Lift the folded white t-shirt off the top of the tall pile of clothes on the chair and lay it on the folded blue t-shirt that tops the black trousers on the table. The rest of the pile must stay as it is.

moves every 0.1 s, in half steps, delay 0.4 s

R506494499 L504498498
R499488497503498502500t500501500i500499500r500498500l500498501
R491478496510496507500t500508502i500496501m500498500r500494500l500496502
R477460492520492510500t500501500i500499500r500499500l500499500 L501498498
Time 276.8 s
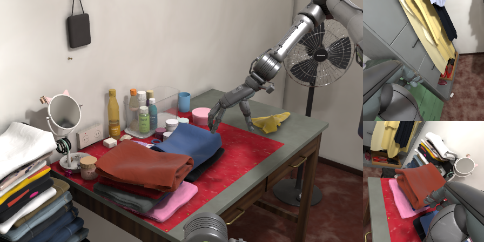C525 R549679616500600500400500491114t518487647i525624648m505625649r485625645l467623622e633574654 L484679401500600500600500509114t518513647i525376648m505376649r485375645l467377622e580670391

R463444488528486516500t500502500i500497500m500495500r500497500l500499501
R450428484537482520500t500504500i500494500m500493500r500495500l500497502
R441420481542480523500t500508500i500491500m500490500r500491500l500494503
R437416483546480525500t500510500i500490500m500490500r500490500l501494503
R439420484545482522500t500510500i500495500m500490500r500490500l501494503
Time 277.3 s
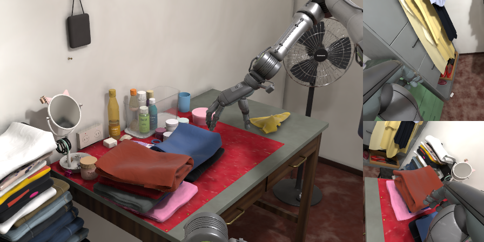C525 R544674615495599509401496486113t518491648i525621649m505622649r485622645l467620623e630571654 L484679401500600500600500509114t518513647i525376648m505376649r485375645l467377622e580670391

R440424485545482520500t500505500i500495500m500495500r500495500l500494503
R442430483542484516500t500504500m500499500r500497500l500498501
R437432483543486514500t500511500i500493500m500498500l500497501
R435432482543488511500t500501500i500498500
R432432480544488510500
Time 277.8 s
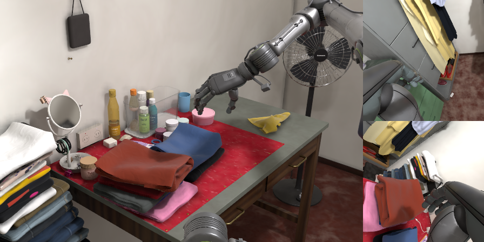C525 R530657613476590538405488470087t518504648i525609649m505608649r485608645l467611628e630587655 L484679401500600500600500509114t518513647i525376648m505376649r485375645l467377622e580670391

R428430482548490507500
R422428480551490507500
R415426480553490503500
R404422478555490500500
R397418478558490495500
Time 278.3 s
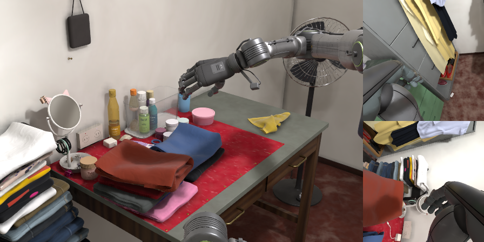C525 R515642611465571561410492458082t518506648i525605649m505606649r485607645l467608629e616619649 L484679401500600500600500509114t518513647i525376648m505376649r485375645l467377622e580670391

R389418476561490490500
R384418477562490486500
R378420478562488481500
R376420478561484476500
R372424481562480471500
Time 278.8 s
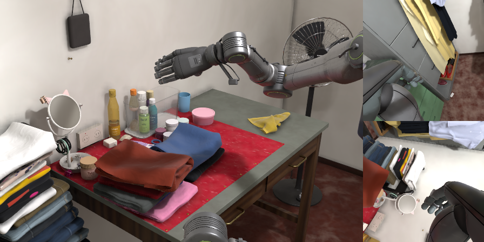C525 R493625608460543581413512451082t518506648i525605649m505606649r485607645l467608629e584644626 L483679401500600500600500509114t518513647i525376648m505376649r485375645l467377622e580670391

R369428481561474466500
R366436482561468461500
R365440484561464458500
R368448486559458457500
R373454489557454456500
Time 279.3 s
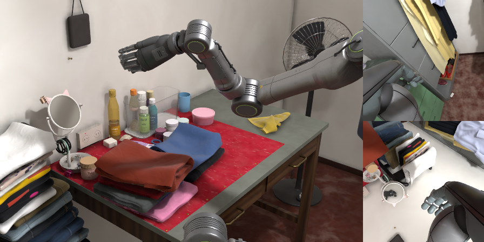C525 R465607604455512588425549455082t518506648i525605649m505606649r485607645l467608629e556643599 L484679401500600500600500509114t518513647i525376648m505376649r485375645l467377622e580671391

R378464492556450458500
R385470497555446460500
R394478498553444463500
R402482500549444465500
R415488502543450471500
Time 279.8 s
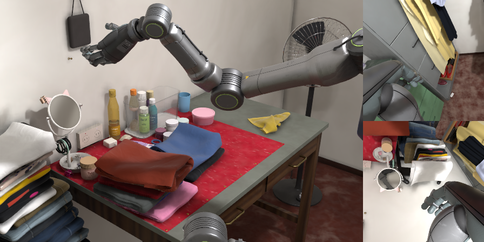C525 R435596600431495573460586468082t518506648i525605649m505606649r485607645l467608629e539627585 L483679401500600500600500509114t518513647i525376648m505376649r485375645l467377622e581671391

R430490502537458476500
R448494502528466483500
R465494503520476487500
R481498507512486493500
R494498506
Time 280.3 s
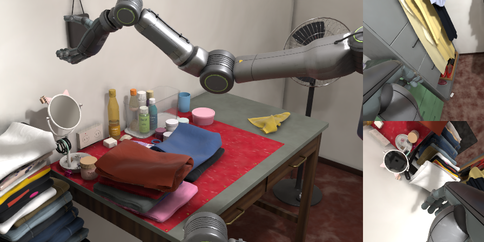C525 R413592597408496540492599492082t518506648i525605649m505606649r485607645l467608629e532612581 L484679401500600500600500509114t518513647i525376648m505376649r485375645l467377622e581671391

hold
hold
hold
hold
hold
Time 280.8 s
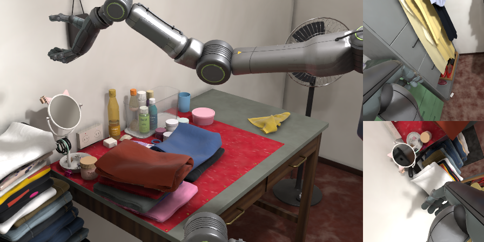C525 R407592597404498529498600501082t518506648i525605649m505606649r485607645l467608629e530606579 L484679401500600500600500509114t518513647i525376648m505376649r485375645l467377622e581671391

R506494499
hold
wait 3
R506500499 L503502499
R506504499e497502493 L503506499e497506501
R506514499e497510493 L503516499e496514499
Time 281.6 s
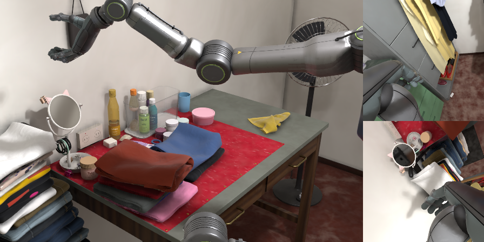C525 R407591597404498529498600500082t518506648i525605649m505606649r485607645l467608629e530606580 L484679401500600500600500509114t518513647i525376648m505376649r485375645l467377622e581671391

R504524498e495520492 L504524498e496524499
R504534498e495528492 L501534498e496534499
R502542497e495536492 L501542498e496542499
R504550498e497544493 L501550498e496548502
R503556499e497550493 L503558499e501552503
R504558501e499552494 L503560499e501552503
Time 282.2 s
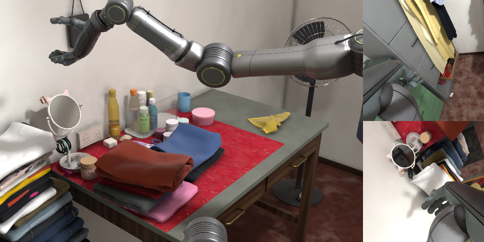C525 R407596597404498529498600500082t518506648i525605649m505606649r485607645l467608629e531610580 L484683401500600500600500509114t518513647i525376648m505376649r485375645l467377622e581675391

R506554499e497548493 L503556499e499552502
R504548498e497546493 L503550499e497550501
R504546498e495544492 L503548499e496548499
R504548498e495544492 L504548498e496548499
R504550498e497546493 L503550499e497548501
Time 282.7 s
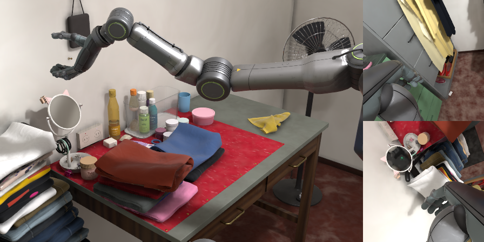C525 R407608597404498529498600500082t518506648i525605649m505606649r485607645l467608629e531622580 L483695401500600500600500509114t518513647i525376648m505376649r485375645l467377622e581686391

R504548498e497544493 L503548499e497548501
R503546499e497542493 L503548499e494548501
R504548501e497544493 L503548499e496550499
R504548501e497546493 L501548498e496550499
R504550498e497548493 L501552498e497550501
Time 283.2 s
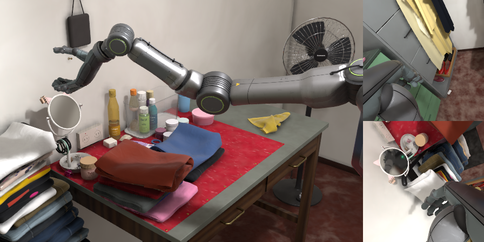C525 R407619597404498529498600500082t518506648i525605649m505606649r485607645l467608629e531633580 L484706401500600500600500509114t518513647i525376648m505376649r485375645l467377622e581697391

R504548498e497546493 L501550498e497550501
R504548498e497546493 L503550499e497550501
R504546498e497544493 L503548499e496550499
R504548498e497546493 L503550499e497550501
R503548499e497546493 L503550499e497550501
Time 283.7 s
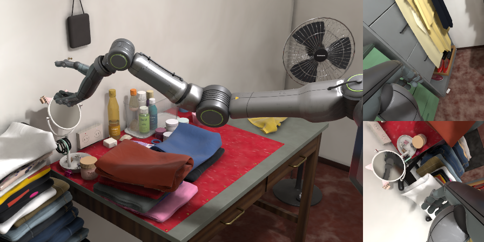C525 R407630597404498529498600500082t518506648i525605649m505606649r485607645l467608629e531644580 L483718401500600500600500509114t518513647i525376648m505376649r485375645l467377622e581708391

R503548499e497546493 L503550499e497550501
R503550499e497548493 L503550499e497550501
R504548498e497546493 L501548498e496550499
R504550498e497548493 L501550498e496550499
R504550498e497548493 L501552498e497550501
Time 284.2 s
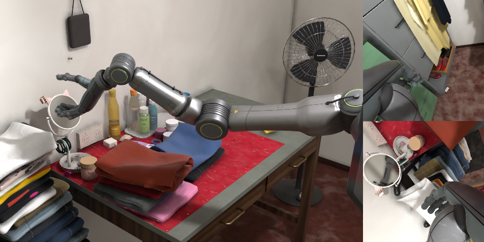C525 R407641597404498529498600500082t518506648i525605649m505606649r485607645l467608629e531655580 L484729401500600500600500509114t518513647i525376648m505376649r485375645l467377622e581719391

R504546498e497546493 L503550499e497550501
R503548499e496546495 L503550499e497550501
R504548501e496546495 L503548499e497550501
R504548501e496546495 L503548499e497550501
R504548498e496546495 L501548498e496548499
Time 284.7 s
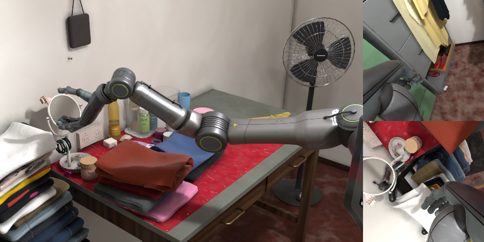C525 R407652597404498529498600500082t518506648i525605649m505606649r485607645l467608629e531666580 L484740401500600500600500509114t518513647i525376648m505376649r485375645l467377622e581730391

R504548498e497546493 L501550498e497550501
R504548498e497546493 L501550498e497550501
R503548499e497546493 L503550499e497550501
R503548499e497546493 L503548499e497550501
R503544499e496542495 L503544499e496548499
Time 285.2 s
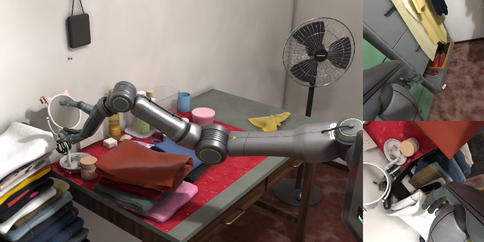C525 R407663597404498529498600500082t518506648i525605649m505606649r485607645l467608629e531677580 L484751401500600500600500509114t518513647i525376648m505376649r485375645l467377622e581741391

R504536498e494538494 L503538499e491544499
R504526498e494528494 L501528498e491536499
R504516498 L501518498e493524500
hold
hold
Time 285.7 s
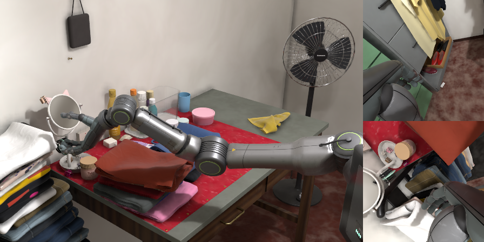C525 R407674597404498529498600500082t518506648i525605649m505606649r485607645l467608629e530688580 L484761401500600500600500509114t518513647i525376648m505376649r485375645l467377622e581752391

hold
hold
hold
R493510500502498501500
R483520503502498504500
R472532506
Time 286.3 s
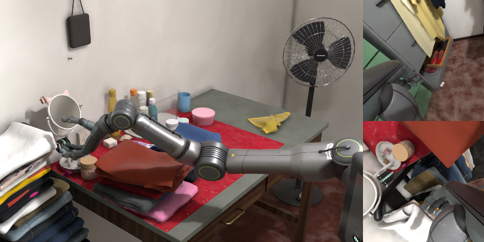C525 R408676597404498529498600500082t518506648i525605649m505606649r485607645l467608629e530691579 L484764401500600500600500509114t518513647i525376648m505376649r485375645l467377622e580755391

R468538508501500506500
R466538509503500507500
R468534508503500509500
R476522508503498509500
R481512507502498511500
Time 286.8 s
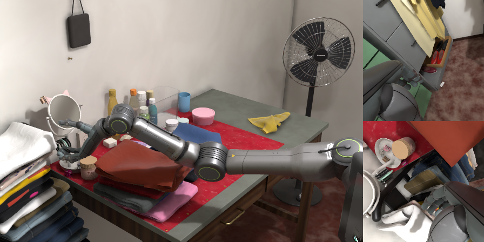C525 R403681598404496528496600501082t518506648i525605649m505606649r485607645l467608629e530691578 L484764401500600500600500509114t518513647i525376648m505376649r485375645l467377622e580755391

R486504507502496511500
R487502506503498509500
R488500507503498509500
R488500507503498509500
R488500507502496511500
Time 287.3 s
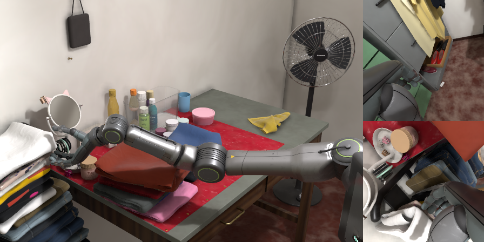C525 R397686600404488527488599503082t518506648i525605649m505606649r485607645l467608629e529691576 L484764401500600500600500509114t518513647i525376648m505376649r485375645l467377622e580755391

R488500507502496511500
R487500506502496511500
R487500506503498509500
R487500506503498509500
R490498505503498509500
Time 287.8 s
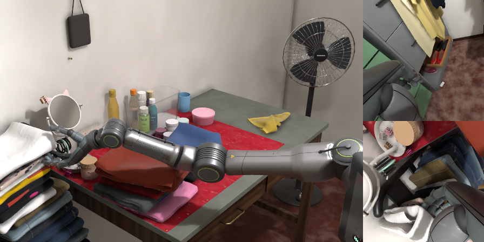C525 R393686602405480525481598505082t518506648i525605649m505606649r485607645l467608629e529690576 L484764401500600500600500509114t518513647i525376648m505376649r485375645l467377622e580755391

R495498504
hold
hold
Rt500502500i500498500m500498500r500498500l500496501
Rt500505500i500494500m500495500r500495500l500493501
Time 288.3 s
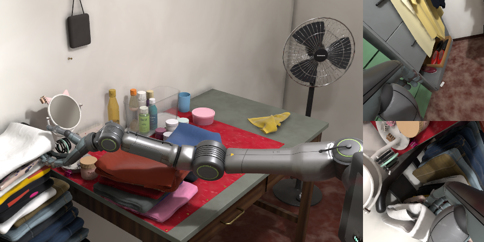C525 R390686603406473522474596507082t518506648i525605649m505605649r485607645l467608629e528687574 L484764401500600500600500509114t518513647i525376648m505376649r485375645l467377622e580755391

Rt500505500m500495500r500495500l500493501
Rt500505500i500495500m500495500r500495500l500495500
Rt500505500i500495500m500495500r500495500l500496500
Ri500495500m500495500r500495500l500496500
Rt500504500i500495500m500495500r500495500l500496500
Rt500504500i500495500m500495500r500495500l500496500
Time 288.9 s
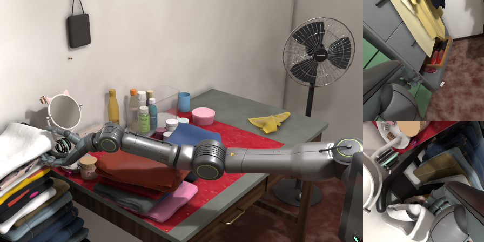C525 R389686603406473522474596507072t518510648i525600649m505600649r485602645l467601630e528687574 L484764401500600500600500509114t518513647i525376648m505376649r485375645l467377622e580755391

Rt500504500i500495500m500495500r500495500l500496500
Rt500504500i500495500m500495500r500495500l500496500
Rt500504500i500495500m500495500r500495500l500496500
Rt500504500i500495500m500495500r500495500l500496500
Rt500504500i500495500m500495500r500495500l500496500
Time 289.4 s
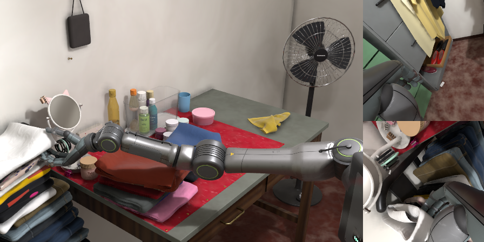C525 R389686603406473522474596507059t518516648i525593649m505593649r485594645l467594630e528687574 L484764401500600500600500509114t518513647i525376648m505376649r485375645l467377622e580755391

Rt500504500i500495500m500495500r500495500l500496500
Rt500504500i500495500m500495500r500495500l500495500
Rt500505500i500495500m500495500r500495500l500495500
Rt500505500i500495500m500495500r500495500l500495500
Rt500505500i500495500m500495500r500495500l500495500
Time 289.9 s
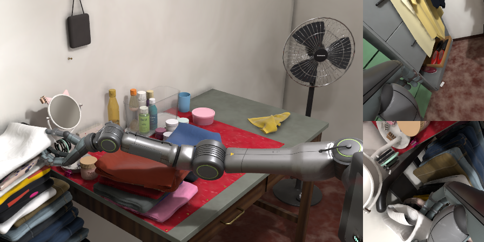C525 R389686603406473522474596507046t518522648i525585649m505586649r485586645l467588630e528687574 L484764401500600500600500509114t518513647i525376648m505376649r485375645l467377622e580755391

Rt500505500i500494500m500495500r500495500l500495500
Rt500505500i500494500m500494500r500495500l500494500
Rt500505500i500494500m500494500r500495500l500494500
Rt500506500i500494500m500494500r500494500l501494500
Rt500506500i500493500m500494500r500494500l501494500
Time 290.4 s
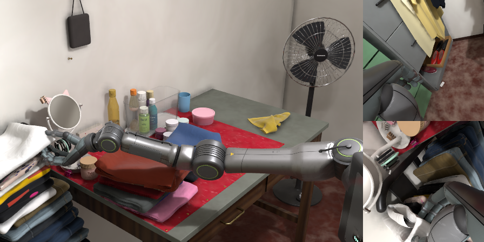C525 R389686603406473522474596507033t518528648i525578649m505579649r485579645l467580630e528687574 L484764401500600500600500509114t518513647i525376648m505376649r485375645l467377622e580755391

Rt500506500i500493500m500494500r500494500l500494500
Rt500506499i500493499m500494499r500494500l500494500
Rt500507499i500492499m500493499r500494499l500494500
Ri500492499m500494499r500494499l500494500
Rt500507500i500492499m500494500r500494499l500494500
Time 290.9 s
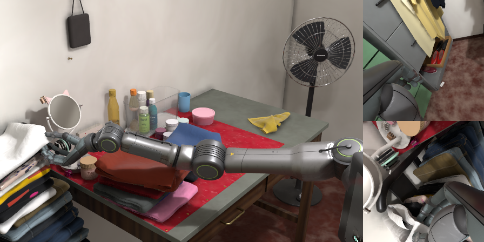C525 R389686603406473522474596507017t518535648i525569650m505570650r485571645l467571630e528687574 L484764401500600500600500509114t518513647i525376648m505376649r485375645l467377622e580755391

Rt500502499i500492498m500494499r500495500
Ri500496499m500493499r500495500
Rt501520494i499489496m501495497r500495500
Rt503535488i498483493m501492495
Rt505544482i497477490m501490494
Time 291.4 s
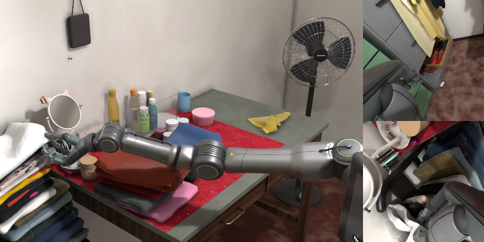C525 R389686603406473522474596507009t518537649i525563651m504563650r485563645l467561630e528687574 L484764401500600500600500509114t518513647i525376648m505376649r485375645l467377622e580755391

hold
Rm501489494r502493496
Rt504543482m501488494
Ri497476489
Rt504543481
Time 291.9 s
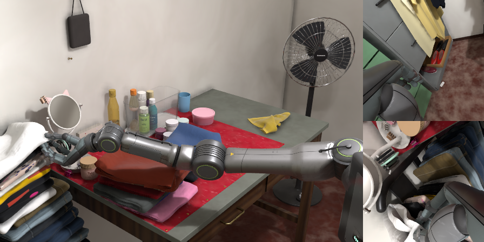C525 R389686603406473522474596507005t518539649i526561650m505561650r484560646l467560630e528687574 L484764401500600500600500509114t518513647i525376648m505376649r485375645l467377622e580755391

Rr501495497
hold
Rm502488494
hold
R507496497
R509496497r501496498
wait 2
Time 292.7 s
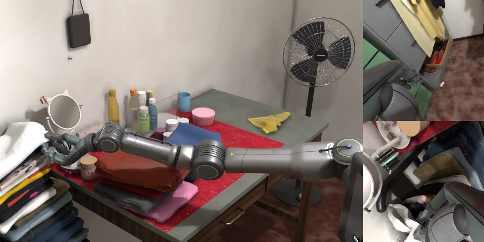C525 R389686603406473522474596507004t518540649i525562650m505561650r485559645l467560630e528687574 L484764401500600500600500509114t518513647i525376648m505376649r485375645l467377622e580755391

Rr500496498
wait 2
R506494499
R506490499e497484493 L502492501e499492502
R506480499e497476493 L502484501e499484502
R507468497e497464493 L503470499e499472502
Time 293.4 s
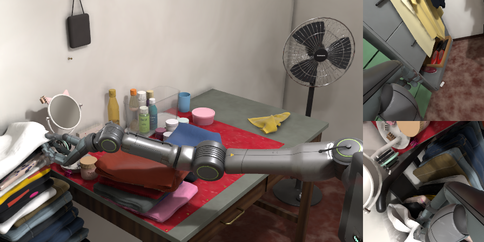C525 R390686603406473522474596507004t518540649i525562650m506561650r485559645l467560630e528688575 L484764401500600500600500509114t518513647i525376648m505376649r485375645l467377622e580755391

R507456497e497454493 L503460499e497460501
R507446497e497444493 L501448498e496450499
R507436497e497436493 L501438498e493444500
R506436499e497434493 L501438498e494442498
R506436499e495434492 L503440499e496444499
R506446499e497438493 L503448499e497448501
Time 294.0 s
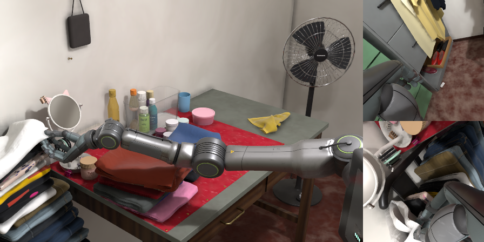C525 R390681603406473522474596507004t518540649i525562650m506561650r485559645l467560630e528682575 L484759401500600500600500509114t518513647i525376648m505376649r485375645l467377622e580750391

R506446499r501495498e497440493 L503448499e497448501
R507450497e497442493 L503450499e499450502
R507446497499500502500e497440493 L503448499e499448502
R507444497e497438493 L503446499e497446501
R507444497e497438493 L503446499e497446501
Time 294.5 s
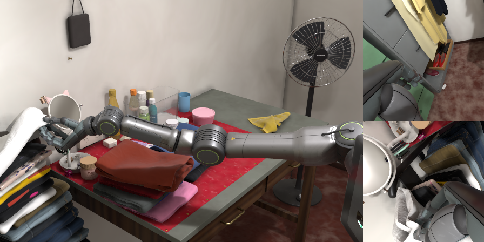C525 R390669603406473522474596507004t518540649i525562650m506561650r485559645l467560630e528670575 L484747401500600500600500509114t518513647i525376648m505376649r485375645l467377622e580738391

R507442497e495436492 L503446499e497446501
R507444497e495438492 L501448498e497446501
R506442499e495436492 L501446498e497446501
R506446499e495438492 L501448498e497448501
R506448499e495440492 L503450499e497448501
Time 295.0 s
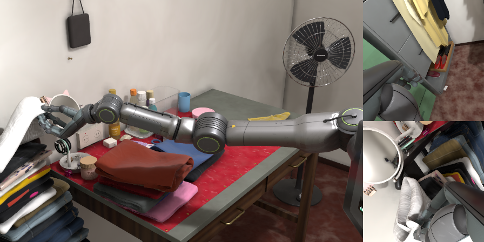C525 R390658603406473522474596506004t518539649i525562650m506561650r485559645l467560630e528659575 L484736401500600500600500509114t518513647i525376648m505376649r485375645l467377622e580727391

R507448497e495440492 L503450499e497448501
R507446497e495440492 L503448499e499448502
R507446497e495438492 L503448499e497446501
R508444498e495438492 L503446499e497446501
R508444498e495438492 L503448499e497446501
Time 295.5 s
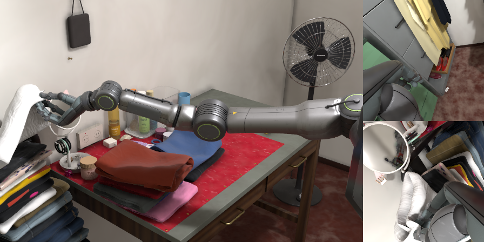C525 R390647603406473522474596506004t518539649i525562650m506561650r485559645l467560630e528648575 L484725401500600500600500509114t518513647i525376648m505376649r485375645l467377622e580716391

R507444497e495436492 L503448499e497446501
R507446497e495436492 L504448498e497446501
R507448497e497436491 L502450497e499446502
R507454497e497440491 L502456497e501448503
R507462497e497450491 L501466498e501458503
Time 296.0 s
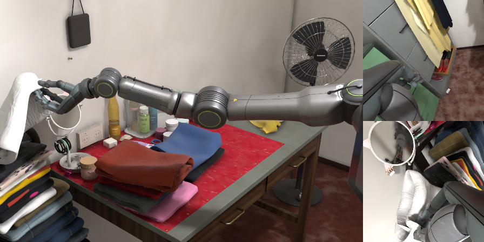C525 R390636603406473522474596506004t518539649i525562650m506561650r485559645l467560630e528638575 L484714401500600500600500509114t518513647i525376648m505376649r485375645l467377622e580705391

R507476497e497464491 L503478499e499474504
hold
hold
hold
hold
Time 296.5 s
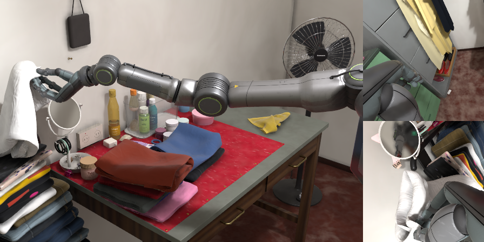C525 R390627603406473522474596506004t518539649i525562650m506561650r485559645l467560630e528629575 L484705401500600500600500509114t518513647i525376648m505376649r485375645l467377622e581696391

hold
R508492498
hold
hold
hold
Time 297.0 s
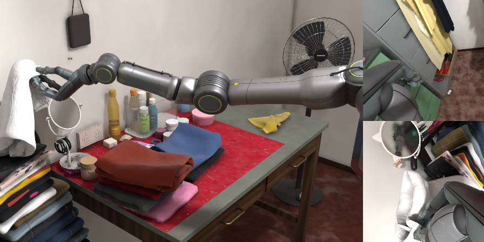C525 R389627603406473522474596506004t518539649i525562650m506561650r485559645l467560630e528628575 L484704401500600500600500509114t518513647i525376648m505376649r485375645l467377622e581696391

hold
hold
hold
hold
hold
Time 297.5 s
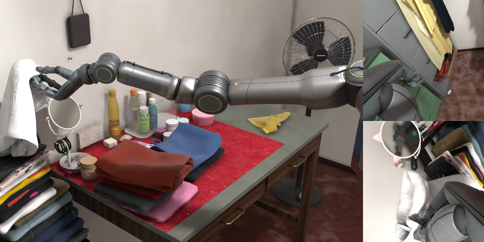C525 R390626603406473522474596506004t518539649i525562650m506561650r485559645l467560630e529628575 L484704401500600500600500509114t518513647i525376648m505376649r485375645l467377622e581696391

hold
hold
hold
hold
hold
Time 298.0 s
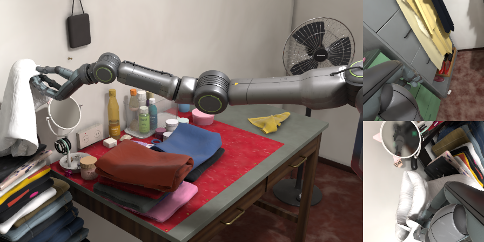C525 R390626603406473522474596506004t518539649i525562650m506561650r485559645l467560630e529628575 L484704401500600500600500509114t518513647i525376648m505376649r485375645l467377622e581696391

hold
hold
hold
hold
hold
hold
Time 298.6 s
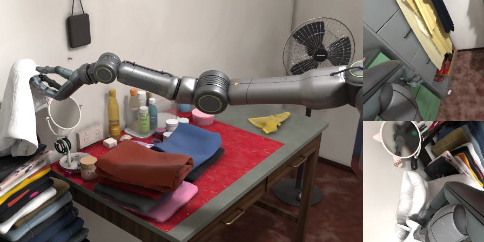C525 R390626603406473522474596506004t518539649i525562650m506561650r485559645l467560630e529628575 L484704401500600500600500509114t518513647i525376648m505376649r485375645l467377622e581696391

R510492495499500497500
R515486491497500491500
R523480486495502482500
R529472481495504475500
R545468475493506471500
R564468472493506471500
R576474475493508481500
R580482483497506493500
R579488489500506500500
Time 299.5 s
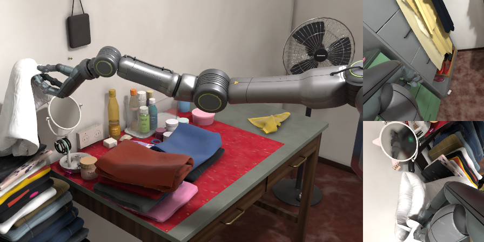C525 R392624601404484524485599504004t518540649i525562650m506561650r485559645l467560630e528626575 L484704401500600500600500509114t518513647i525376648m505376649r485375645l467377622e581696391

R586492496502506504500
R598494507504508505500
R611498517506508506500
R620502533507508504500
R622506547508508503500
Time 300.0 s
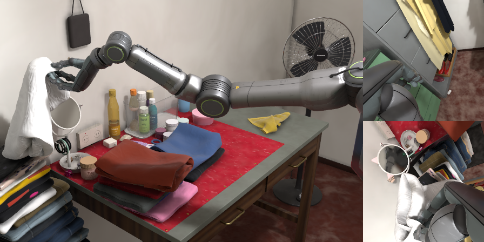C525 R408621597404495529495600502004t518540649i525562650m506561650r485560645l467560630e533638581 L484704401500600500600500509114t518513647i525376648m505376649r485375645l467377622e581696391

R623508561509508501500
R618510572509510501500
R607510584510510499500
R599510593511510498500
R594510602511508498500
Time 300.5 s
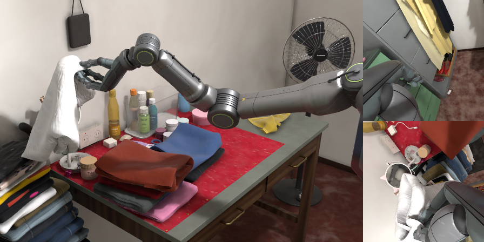C525 R431621603406491534493600506004t518540649i525562650m506561650r485559645l467560630e545652597 L484704401500600500600500509114t518513647i525376648m505376649r485375645l467377622e580696391

R590510604511508498500
R589510606509508497500
R590508604509508497500
R590510604510510495500
R591510602512510496500
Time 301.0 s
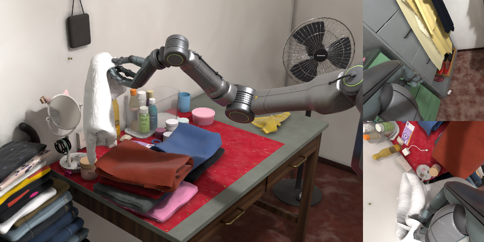C525 R453624622408490539495599514004t518540649i525562650m506561650r485559645l467560630e564654620 L484704401500600500600500509114t518513647i525376648m505376649r485375645l467377622e580696391

R589512601513510494500
R590514600515508495500
R591516598516508494500
R592522596516508494500
R590532582516508494500
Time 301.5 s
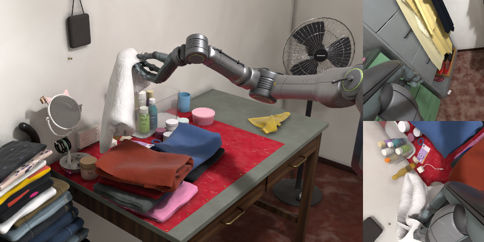C525 R472627646411489544499598522004t518540649i525562650m506561650r485559645l467560630e589643641 L484704401500600500600500509114t518513647i525376648m505376649r485375645l467377622e580695391

R584546565513506494500
R576568540
R568584520
R560594503
R555596496
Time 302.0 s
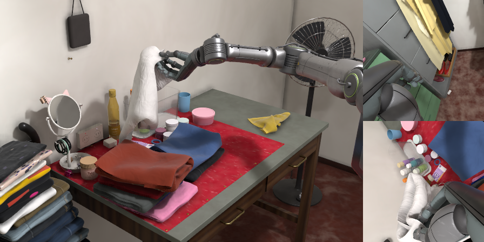C525 R491633666413487548505594533004t519540649i525562650m506561650r485559645l467560630e615621653 L484704401500600500600500509114t518513647i525376648m505376649r485375645l467377622e580695391

R553596492
R550594492
R551592495
R553588503t504542481
R557580518501498498500
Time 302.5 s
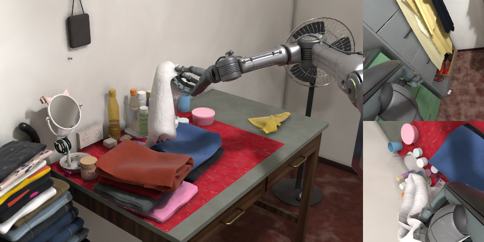C525 R504652670413487548506593536004t519540649i525562650m506561650r485559645l467560630e626622655 L484704401500600500600500509114t518513647i525376648m505376649r485375645l467377622e580695391

R562572533501494498500
R564564542498492499500
R563560546498492499500
R560558547496490499500
R557558544494490498500
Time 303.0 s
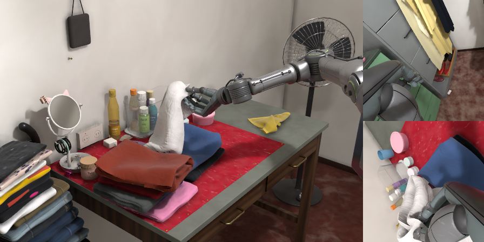C525 R515672671413487548506593536004t519540649i525562650m506561650r485559645l467560630e636633654 L484704401500600500600500509114t518513647i525376648m505376649r485375645l467377622e580695391

R555558543491488496500
R553556539489490495500
R548554536486490496500
R544552531484490495500
R542548527483490494500
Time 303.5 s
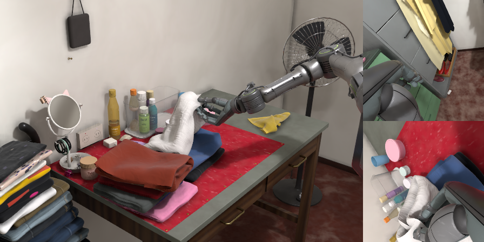C525 R527686681410489542504594534004t519540649i525563650m506561650r485559645l467560630e647628654 L484704401500600500600500509114t518513647i525376648m505376649r485375645l467377622e580695391

R540546523481492492500
R533540519481494492500
R528536516483496494500
R523532513484496492500
R521530511484496492500
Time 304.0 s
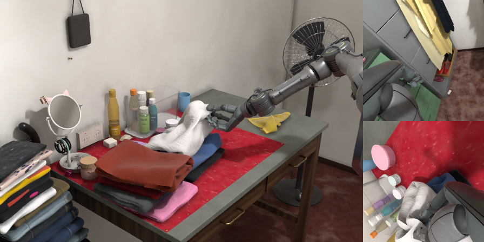C525 R536698688406496535505597524004t519540649i525563650m506561650r485559645l467560630e652626654 L484704401500600500600500509114t518513647i525376648m505376649r485375645l467377622e580695391

R520528510486496493500
R517522506487498494500
R512512503
hold
R506498499
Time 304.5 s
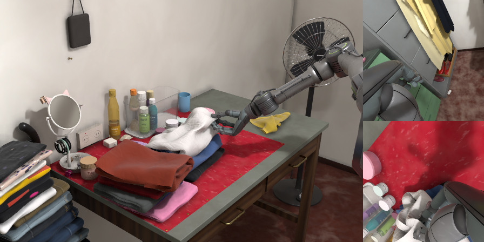C525 R541707691405506532510599511004t519540649i525563650m506561650r485559645l467560630e654628654 L484704401500600500600500509114t518513647i525376648m505376649r485375645l467377622e580695391

hold
hold
hold
hold
hold
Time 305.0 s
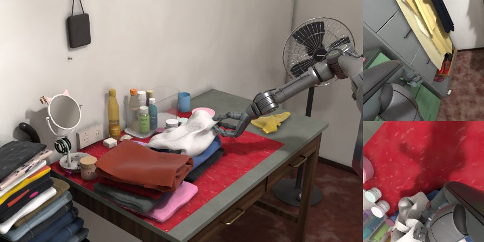C525 R542710693405509531512599507004t519540649i525563650m506561650r485559645l467560630e654629653 L484704401500600500600500509114t518513647i525376648m505376649r485375645l467377622e580695391

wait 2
Rt504542482
Rt503533487i498482492m499493495r500500499l500503500
Rt501514495i500498498m499504498r500508500l499511501
Rt500499499i501510500m499511498r500515501l500513500
Rt500495500i501510499m500512499r500513500l500515500
Rt500494500i500509498m501510499r500510499l500509499
Rt500495500i500506498m501507500r500504499l500504499
Rt500499500i500501500r500501500
R505496496t500498500i500501500m500504500r500501500l501502500
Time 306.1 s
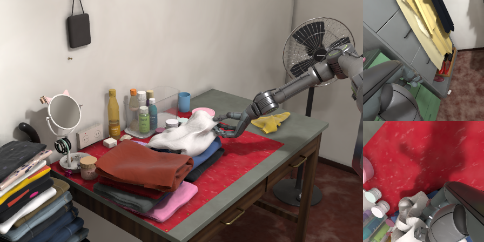C525 R542710693405509531512599507011t518541648i525570650m504569649r485570645l467571631e654629653 L484704401500600500600500509114t518513647i525376648m505376649r485375645l467377622e580695391

R516496494499500497500t500496500i500503500m500507500r500504500l501506500
R532498492499502497500t500498500i500502500m500505501r500502500l500503500
R550498490499506494500t500496500i500504501m500507501r500505500l500505500
R565498488497508493500r500503500
R572496485497510491500t500494500i500506500m500505500r500506500l500506500
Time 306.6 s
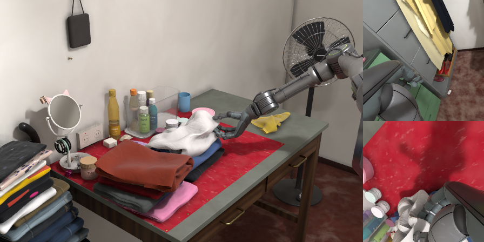C525 R543710692405510531512599507024t518535648i525576649m505578648r485576645l467578630e654628653 L484704401500600500600500509114t518513647i525376648m505376649r485375645l467377622e580695391

R575496484497512491500t500493500i500507500r500507500l500506500
R576492483497518493500l500505500
R580488480496526495500m499500500r500503500
R582484480498534496500m500499500
R582482480498538496500
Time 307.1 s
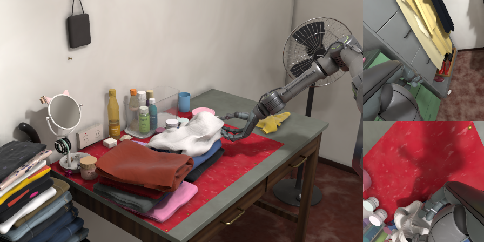C525 R554711691408515535518598504038t518529648i525583649m505587649r485584645l467586630e656617654 L484704401500600500600500509114t518513647i525376648m505376649r485375645l467377622e580695391

R574480482499538497500
R560478484498536499500
R544480488500530500500
R532482492500524500500
hold
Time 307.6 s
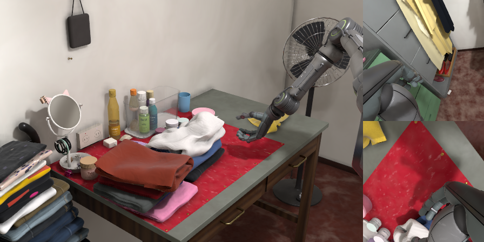C525 R571709688418519553522598498045t518525648i525587649m505587649r485588645l467590630e652601654 L484704401500600500600500509114t518513647i525376648m505376649r485375645l467377622e580695391

hold
hold
R506496499500502500500
hold
hold
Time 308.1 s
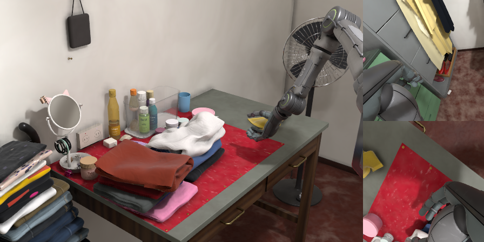C525 R579707686429520567521597494045t518525648i525587649m505587649r485588645l467590630e645594654 L484704401500600500600500509114t518513647i525376648m505376649r485375645l467377622e580695391

hold
hold
R500496500
R498494499
R498494499
hold
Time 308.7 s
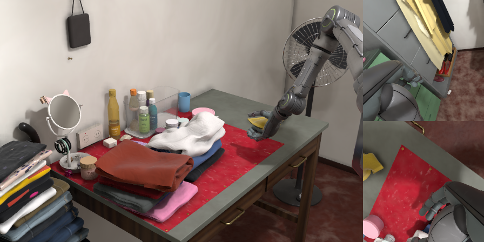C525 R579707687429520568521597493045t518525648i525587649m505587649r485588645l467590630e645594654 L484704401500600500600500509114t518513647i525376648m505376649r485375645l467377622e580695391

R501496498
hold
hold
hold
hold
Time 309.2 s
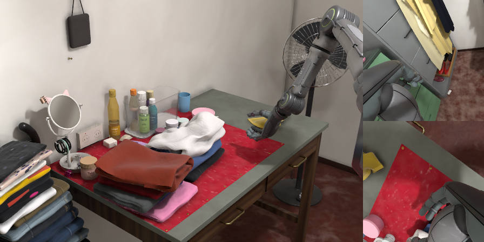C525 R579707687429520568522597493045t518525648i525587649m505587649r485588645l467590630e644594654 L484704401500600500600500509114t518513647i525376648m505376649r485375645l467377622e580695391

hold
hold
hold
hold
hold
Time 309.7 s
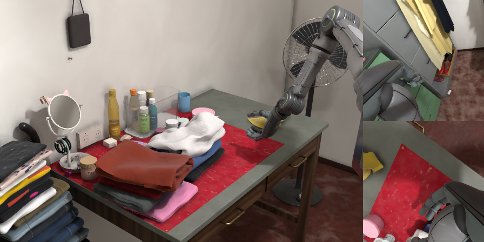C525 R579707687429520568522597494045t518525648i525587649m505587649r485588645l467590630e644594654 L484704401500600500600500509114t518513647i525376648m505376649r485375645l467377622e580695391

hold
hold
hold
hold
hold
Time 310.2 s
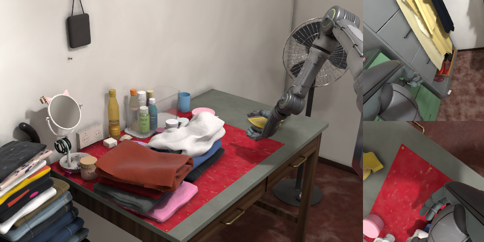C525 R579707687429520568521597493045t518525648i525587649m505587649r485588645l467590630e644594654 L484704401500600500600500509114t518513647i525376648m505376649r485375645l467377622e580695391

done
